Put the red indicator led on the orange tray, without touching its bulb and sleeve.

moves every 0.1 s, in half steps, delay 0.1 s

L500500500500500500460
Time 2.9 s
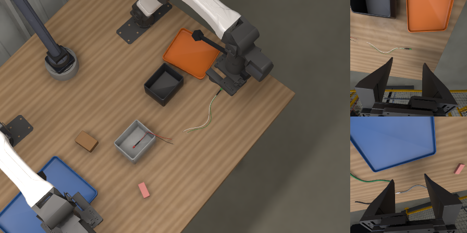C571 R421861304500600500572499570075 L527861407500600499571500570075

L495500495500496500460
L484500486500492500462
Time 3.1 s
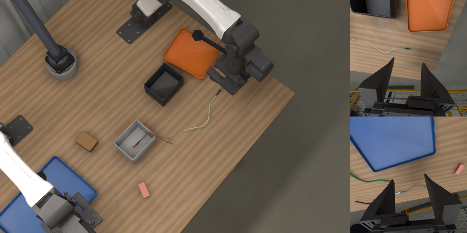C571 R421861304500600500572499570075 L527861407500600499571501570057

L469502472500482502500
L453502456498474502500
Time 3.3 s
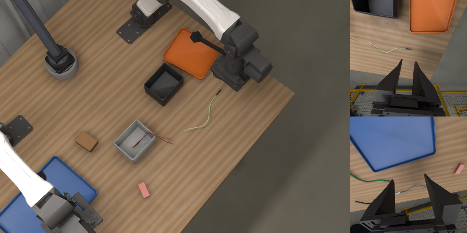C571 R421861304500600500572499570075 L525861406500600499569501572030

L441504444498466502500
L434506435498462502500
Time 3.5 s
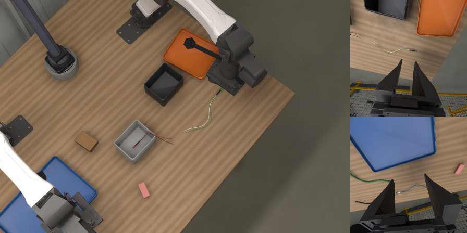C571 R421861304500600500572499570075 L521861401499600499562501578030

L432506433498460502500
L430506432497460504500
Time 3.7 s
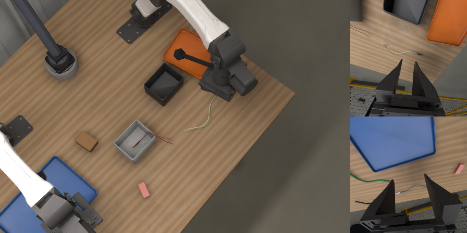C571 R421861304500600500572499570075 L515861395499600498552502585030

L428506430496460503500
L428506430496460503500
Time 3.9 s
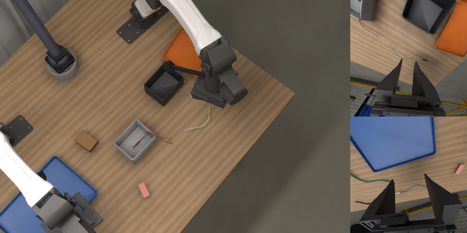C571 R421861304500600500572499570075 L508862389499600497541503591030

L429506428497460504500
L429506428497460504500
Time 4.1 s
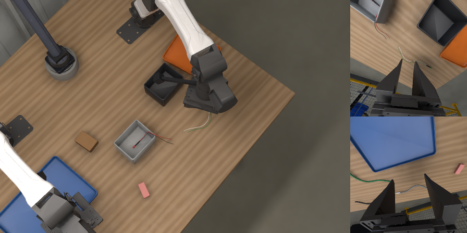C571 R421861304500600500572499570075 L502862383498600496529505596030

L432508431497460504500
L434510433497460504500
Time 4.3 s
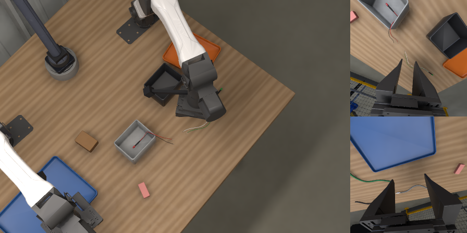C571 R421861304500600500572499570075 L495863376498600495516505599030

L440516438497464504500
L448524447499470504500
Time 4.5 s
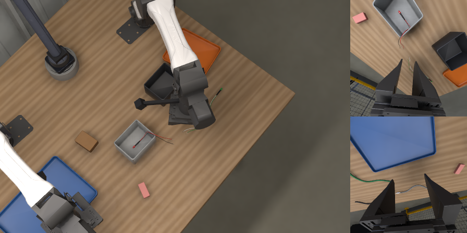C571 R421861304500600500572499570075 L490864370498600494503506600030

L462530463500480502500
L477530477500488502500
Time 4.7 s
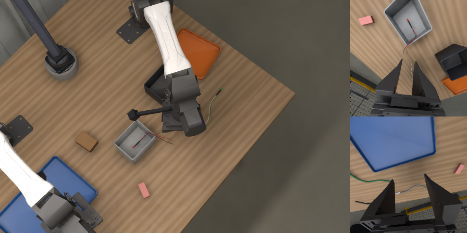C571 R421861304500600500572499570075 L485866365497600494495506600030

L489522489
L497514494
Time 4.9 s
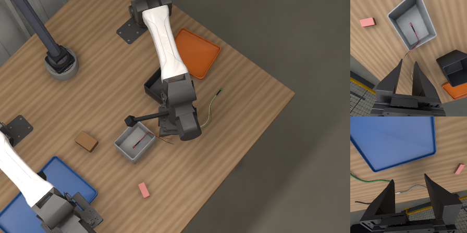C571 R421861304500600500572499570075 L483869364497600493492506599030

hold
hold
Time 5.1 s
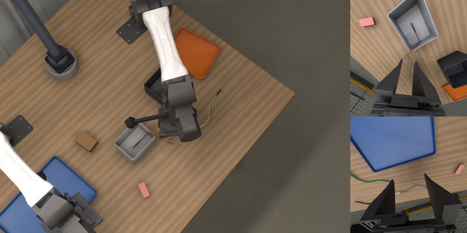C571 R421861304500600500572499570075 L483870363497600493492506599030

L498504498500498500500
L499516496501498496500
L499530494501496492500
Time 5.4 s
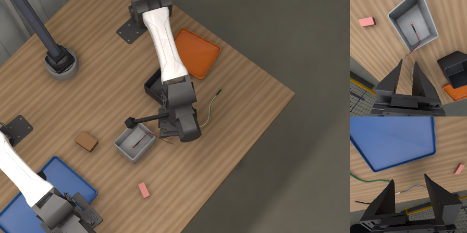C571 R421861304500600500572499570075 L483870363497600493492506599030

L499542492501496490500
L501548492
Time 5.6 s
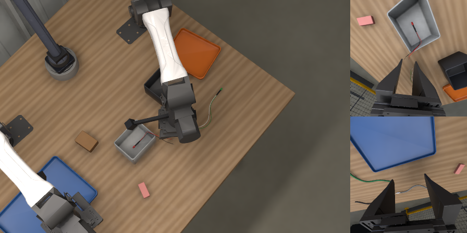C571 R421861304500600500572499570075 L483872363499600494491506599030

L501546494
L499538496
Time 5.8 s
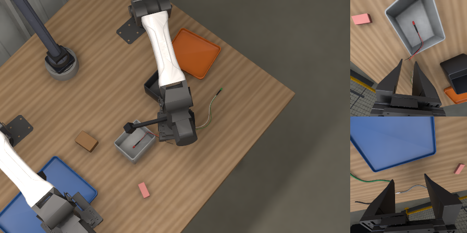C571 R421861304500600500572499570075 L483876362502600494490506599030

L500524498
hold
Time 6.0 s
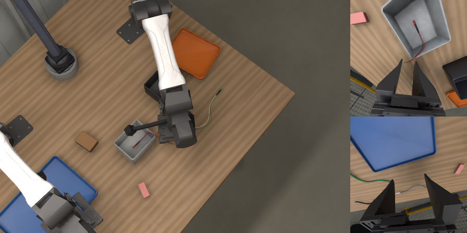C571 R421861304500600500572499570075 L483880362502600494490506599030

hold
hold
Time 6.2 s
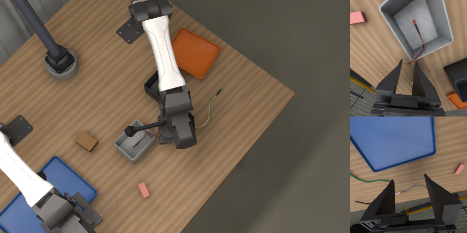C571 R421861304500600500572499570075 L483881362502600494490506599030

L500504498500498498470
hold
hold
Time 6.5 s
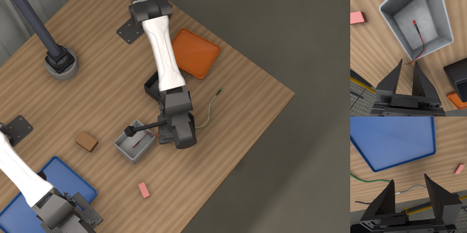C571 R421861304500600500572499570075 L483881362502600494490506599026

hold
hold
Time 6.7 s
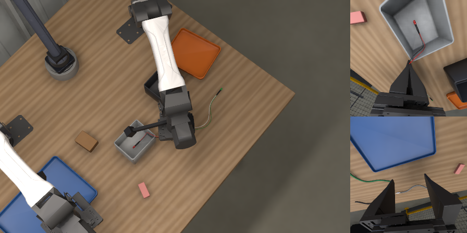C571 R421861304500600500572499570075 L483881362502600494490506599000

hold
hold
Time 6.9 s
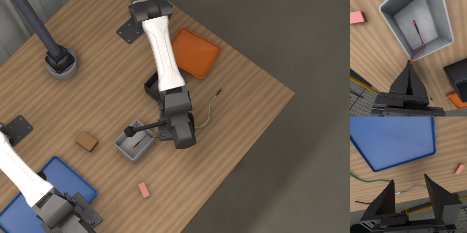C571 R421861304500600500572499570075 L483881362502600494490506599000

hold
hold
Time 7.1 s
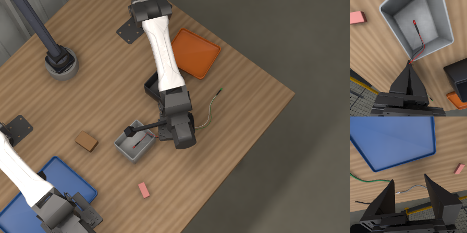C571 R421861304500600500572499570075 L483881362502600494490506599000

hold
L502488498
L502472498
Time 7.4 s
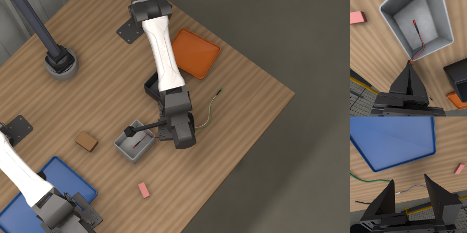C571 R421861304500600500572499570075 L483881362502600494490506599000

L500452500
L500436502498500500500
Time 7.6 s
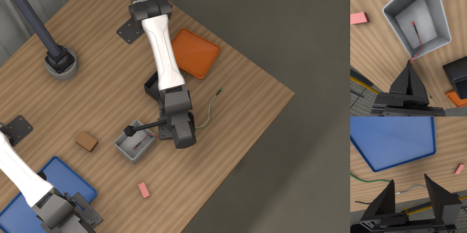C571 R421861304500600500572499570075 L483878361502600494490506599000

L496418501492502499500
L490408503486504498500
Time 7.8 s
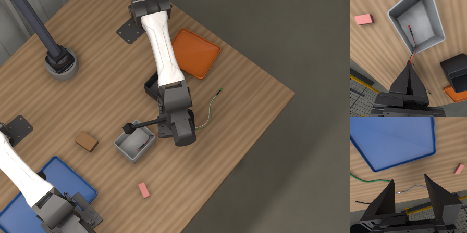C571 R421861304500600500572499570075 L483872362502600493490507599000

L485404504482506498500
L483404504480508499500
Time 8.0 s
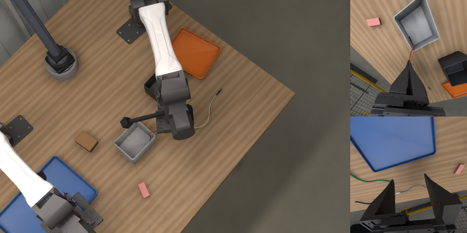C571 R421861304500600500572499570075 L482863362503599488491512599000

L483412504480508499500
L485426504482506498500
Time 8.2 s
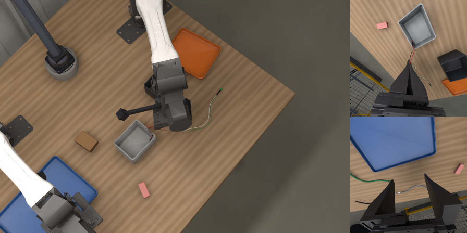C571 R421861304500600500572499570075 L481854362503598482494519598000

L487444504486506498500
L492460503
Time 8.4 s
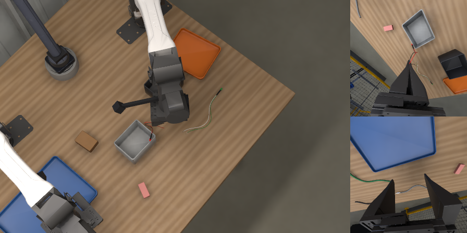C571 R421861304500600500572499570075 L479848362504597476495524597000

L496478501496504499500
L498488502498502500500
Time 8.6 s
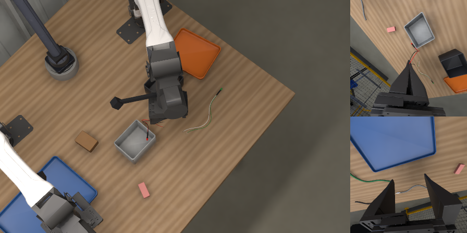C571 R421861304500600500572499570075 L479845362504596474496526596000

hold
hold
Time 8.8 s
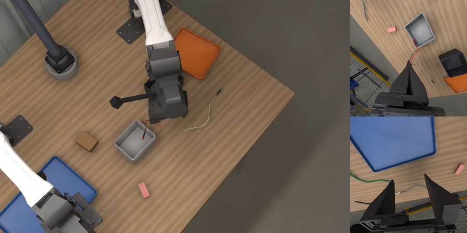C571 R421861304500600500572499570075 L479845362504596474497527596000

hold
hold
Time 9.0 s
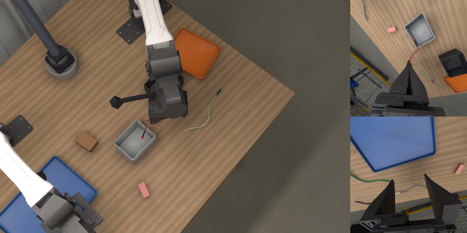C571 R421861304500600500572499570075 L479845362504596474497527596000

hold
hold
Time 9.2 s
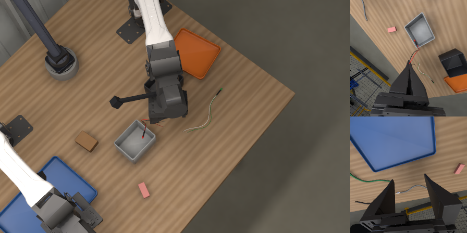C571 R421861304500600500572499570075 L479845362504596474497527596000

hold
hold
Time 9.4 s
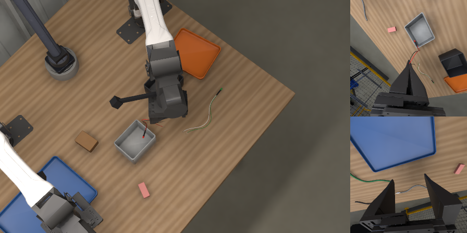C571 R421861304500600500572499570075 L479845362504596474497527596000

hold
hold
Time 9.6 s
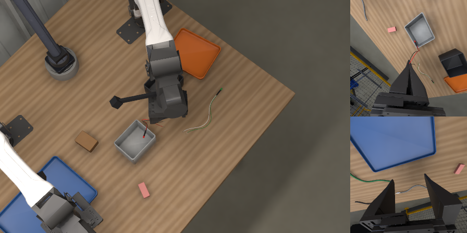C571 R421861304500600500572499570075 L479845362504596474497527596000

hold
hold
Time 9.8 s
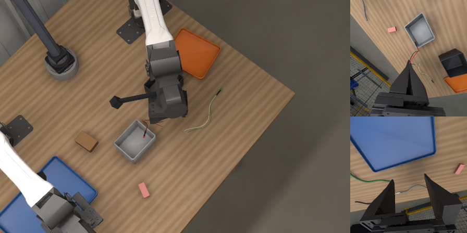C571 R421861304500600500572499570075 L479845362504596474497527596000

hold
L503496521500502498500
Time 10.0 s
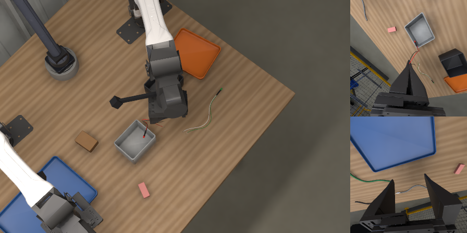C571 R421861304500600500572499570075 L479845362504596474497527596000

L513496542500506498500
L523498572501510494500
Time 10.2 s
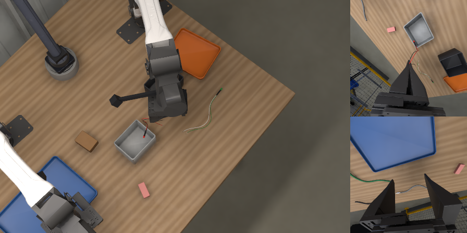C571 R421861304500600500572499570075 L479844364505596474497526596000

L533500591501510492500
L538500608501512490500
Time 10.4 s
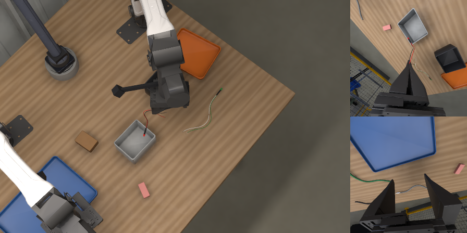C571 R421861304500600500572499570075 L482844371505596474501526597000

L541500616501512490500
L541500620502514488500
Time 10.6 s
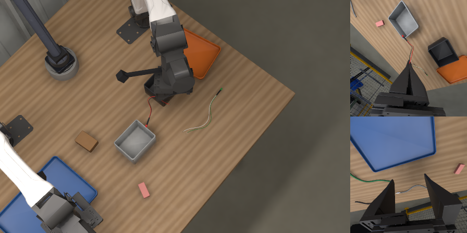C571 R421861304500600500572499570075 L485844381507596474505525597000

L543500621504514488500
L543502619503514490500
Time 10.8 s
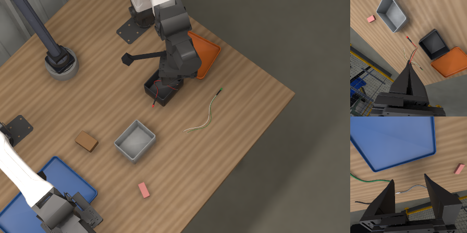C571 R421861304500600500572499570075 L489844393510596475510524597000

L541502618503514490500
L539504620505514491500
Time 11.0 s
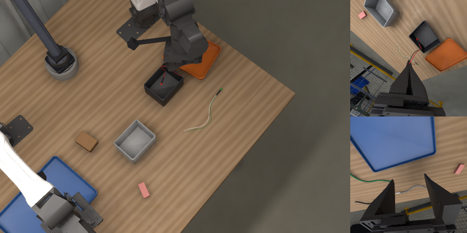C571 R421861304500600500572499570075 L493844403512596475514523596000

L537508618505514493500
L534520611508512497500
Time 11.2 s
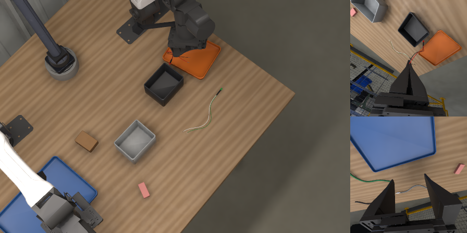C571 R421861304500600500572499570075 L497845415514596476519521596000

L529534601512512502500
L520550577515510508500
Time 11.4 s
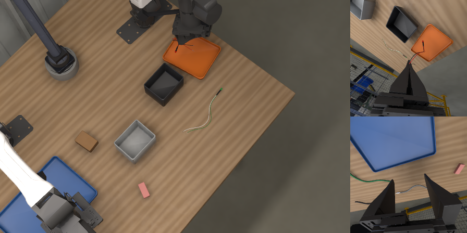C571 R421861304500600500572499570075 L500847425515597479523518596000

L511560556517508512500
L506554531514504514500
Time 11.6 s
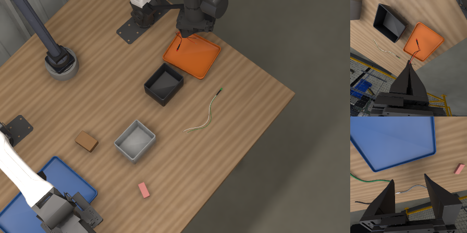C571 R421861304500600500572499570075 L502852432511598483525513596000

L502542514511502511500
L501524504
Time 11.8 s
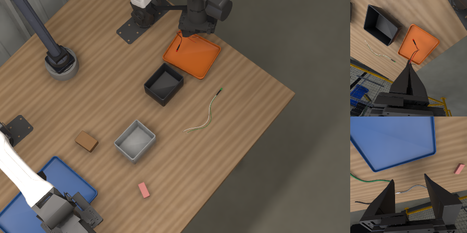C571 R421861304500600500572499570075 L502857434507599488525510596000

L500510502
hold
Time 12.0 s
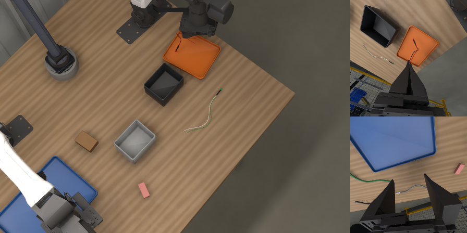C571 R421861304500600500572499570075 L502858435505599489525509596000

hold
hold
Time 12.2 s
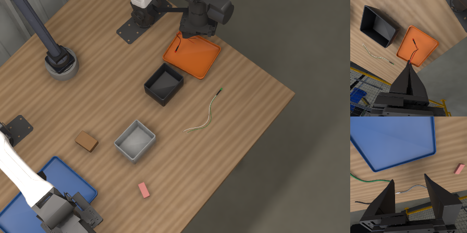C571 R421861304500600500572499570075 L502859435505599489525509596000

hold
hold
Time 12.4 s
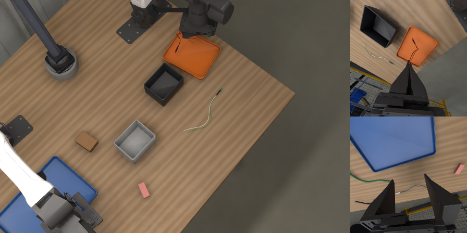C571 R421861304500600500572499570075 L502859435505599489525509596000

hold
hold
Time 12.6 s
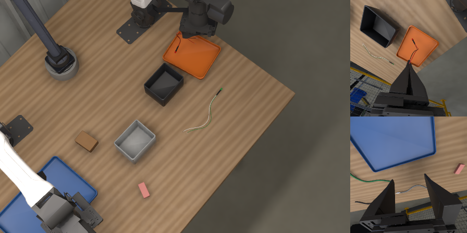C571 R421861304500600500572499570075 L502859435505599489525509596000

hold
hold
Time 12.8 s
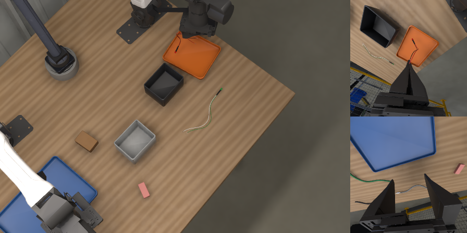C571 R421861304500600500572499570075 L502859435505599489525509596000

hold
hold
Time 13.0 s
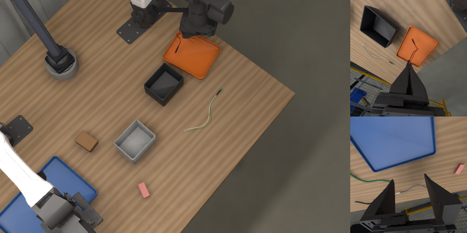C571 R421861304500600500572499570075 L502859435505599489525509596000

hold
L498518500
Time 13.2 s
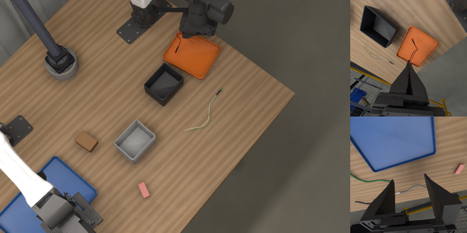C571 R421861304500600500572499570075 L502859435505599489525509596000

L498534502
L504546501496500503500
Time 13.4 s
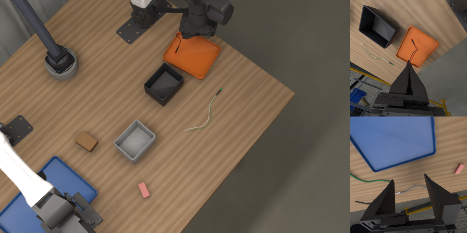C571 R421861304500600500572499570075 L502861435505599489525509596000

L515548496491502509500
L523550493488502513500
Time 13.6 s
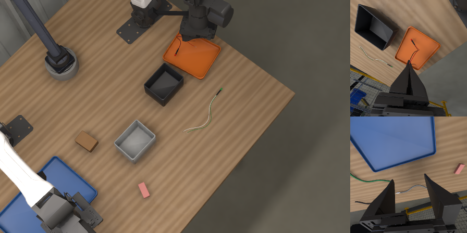C571 R421861304500600500572499570075 L502865435504599488525511596000

L529548492486502516500
L532548490486502516500
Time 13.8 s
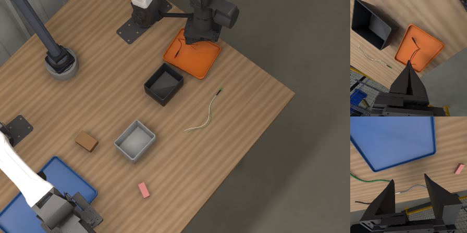C571 R421861304500600500572499570075 L505869434499599484525516596000

L532546490486502518500
L532546490486502518500
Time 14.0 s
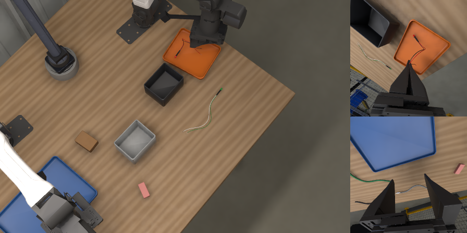C571 R421861304500600500572499570075 L508874433494598480524521595000

L532544490486502518500
L527538491486500514500
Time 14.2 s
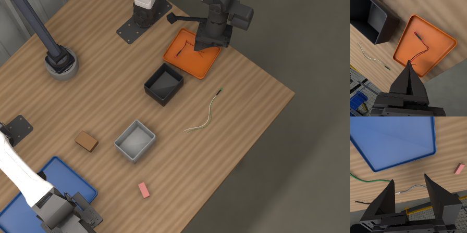C571 R421861304500600500572499570075 L510878433488596475523527594000

L521528493489500511500
L513516496
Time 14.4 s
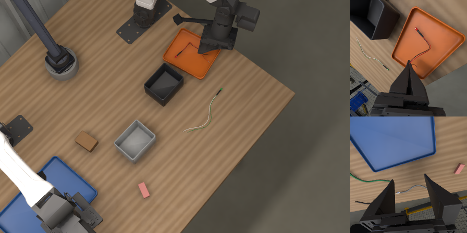C571 R421861304500600500572499570075 L513881432484594471521532592000

L506508497
hold
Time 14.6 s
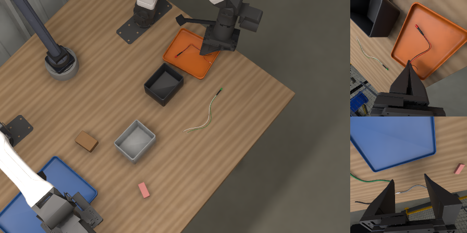C571 R421861304500600500572499570075 L514883432482594470521533592000

hold
hold
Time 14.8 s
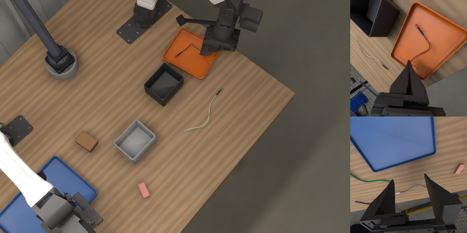C571 R421861304500600500572499570075 L514883432482594470521533592000

hold
hold
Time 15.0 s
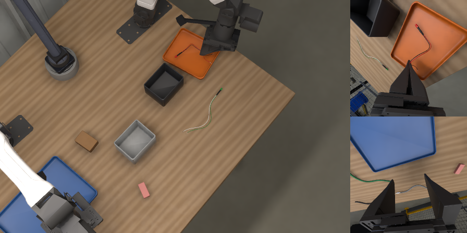C571 R421861304500600500572499570075 L514883432482594470521533592000

hold
hold
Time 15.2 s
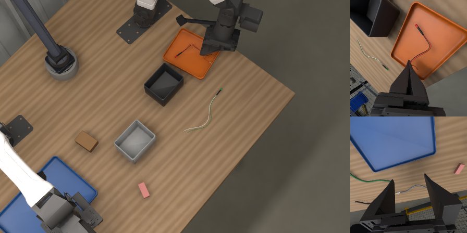C571 R421861304500600500572499570075 L514883432482594470521533592000

hold
hold
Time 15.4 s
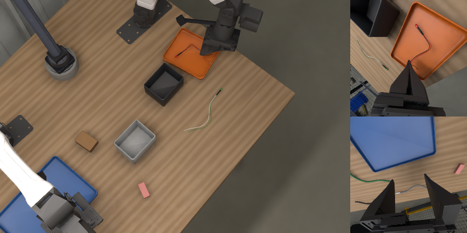C571 R421861304500600500572499570075 L514883432482594470521533592000

hold
hold
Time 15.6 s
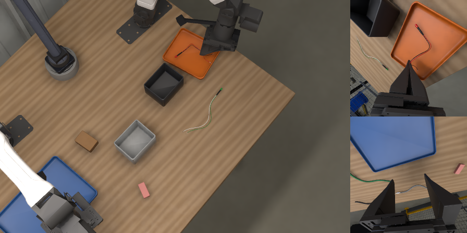C571 R421861304500600500572499570075 L514883432482594470521533592000

hold
hold
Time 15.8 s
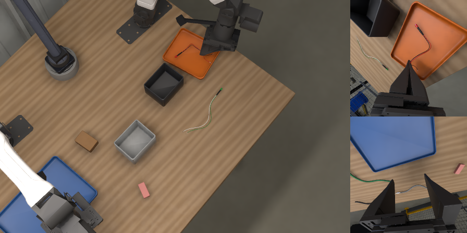C571 R421861304500600500572499570075 L514883432482594470521533592000

hold
L502500498498502500535
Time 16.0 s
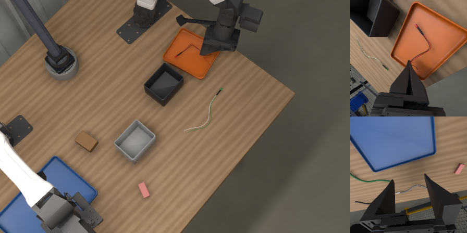C571 R421861304500600500572499570075 L514883432482594470521533592000

hold
hold
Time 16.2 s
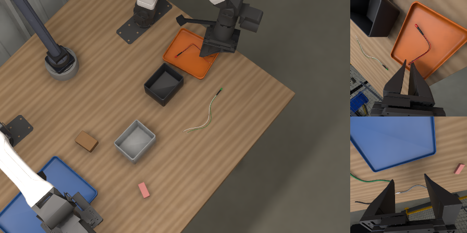C571 R421861304500600500572499570075 L514883432482594470521534592024

hold
hold
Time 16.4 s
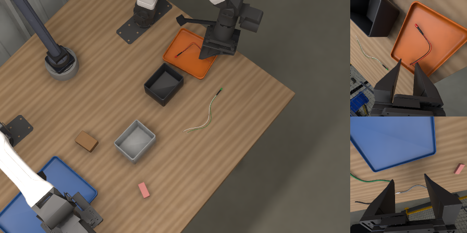C571 R421861304500600500572499570075 L514883432482594470521534592035

hold
hold
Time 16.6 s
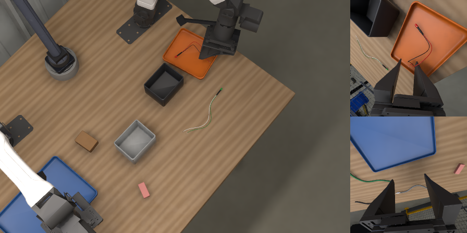C571 R421861304500600500572499570075 L514883432482594470521534592035

hold
L505486505
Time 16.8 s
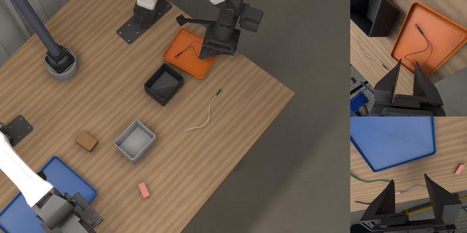C571 R421861304500600500572499570075 L514883432482594470521534592035

L511470511498500498500
L514452518497500496500
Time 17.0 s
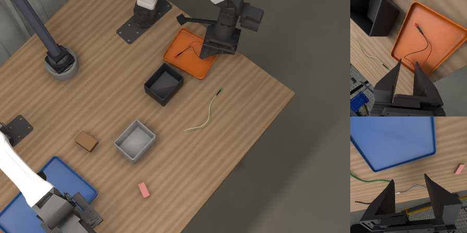C571 R421861304500600500572499570075 L514882433482594470521534592035

L516440520497500496500
L514426518497502496500
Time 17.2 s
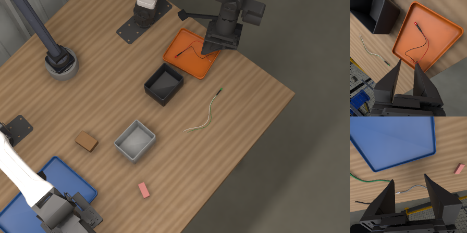C571 R421861304500600500572499570075 L516877434484594469521534592035

L511416511497502496500
L503418506495500495500
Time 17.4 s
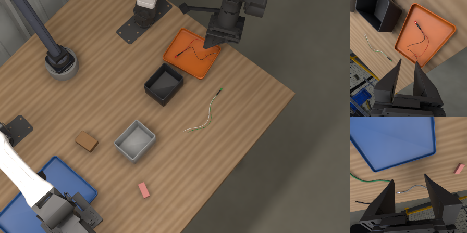C571 R421861304500600500572499570075 L517870436485594468522534591035

L500426502495500495500
L498444500
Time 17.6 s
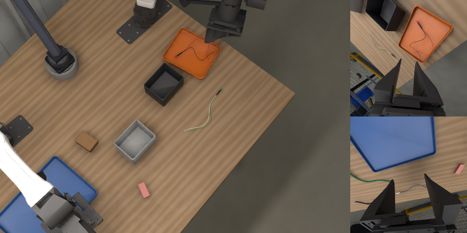C571 R421861304500600500572499570075 L518863436487593467522535591035

L498460500
L498478500
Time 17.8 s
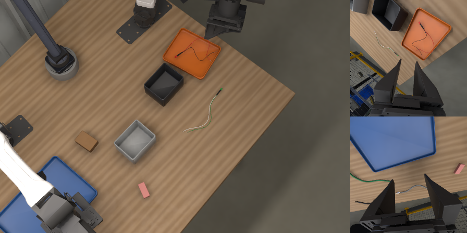C571 R421861304500600500572499570075 L518858436487593467523535591035

hold
hold
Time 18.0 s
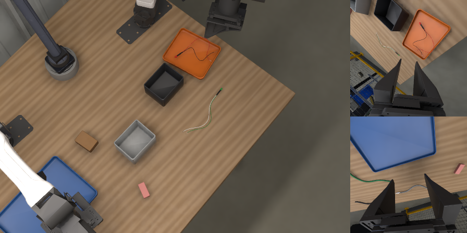C571 R421861304500600500572499570075 L517856437487593467523535591035

hold
hold
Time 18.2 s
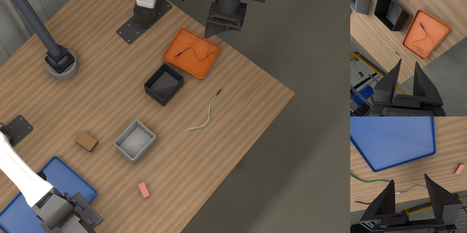C571 R421861304500600500572499570075 L517856437487593467523535591035

hold
hold
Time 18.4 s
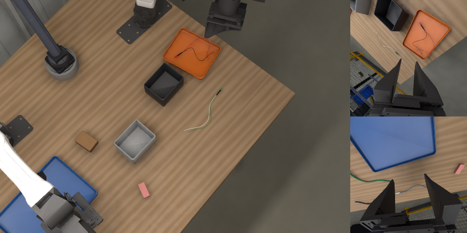C571 R421861304500600500572499570075 L517856437487593467523535591035

hold
hold
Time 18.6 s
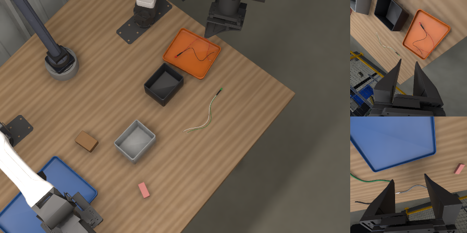C571 R421861304500600500572499570075 L517856437487593467523535591035

hold
hold
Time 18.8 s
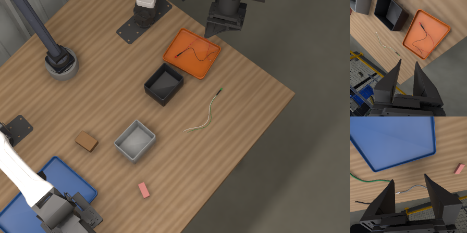C571 R421861304500600500572499570075 L517856437487593467523535591035

hold
hold
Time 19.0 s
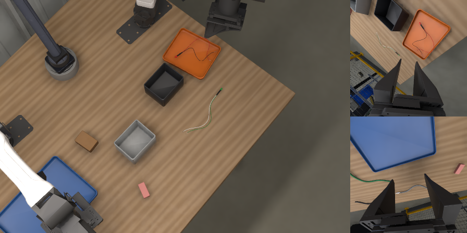C571 R421861304500600500572499570075 L517856437487593467523535591035

hold
hold
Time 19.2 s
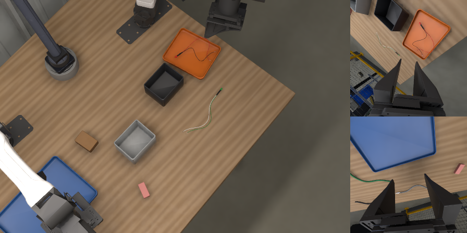C571 R421861304500600500572499570075 L517856437487593467523535591035

hold
hold
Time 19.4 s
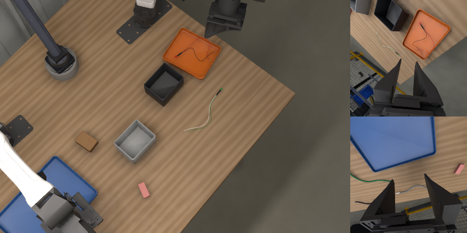C571 R421861304500600500572499570075 L517856437487593467523535591035

hold
hold
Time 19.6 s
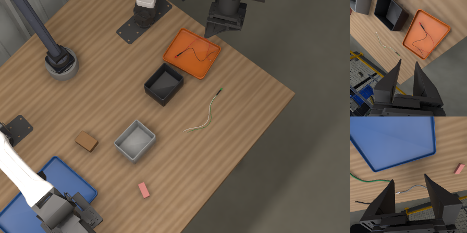C571 R421861304500600500572499570075 L517856437487593467523535591035

hold
hold
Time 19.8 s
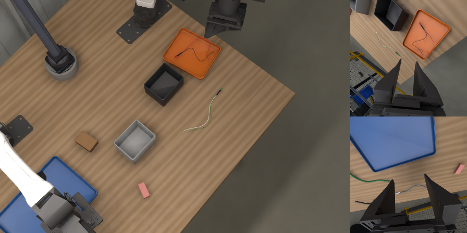C571 R421861304500600500572499570075 L517856437487593467523535591035

done
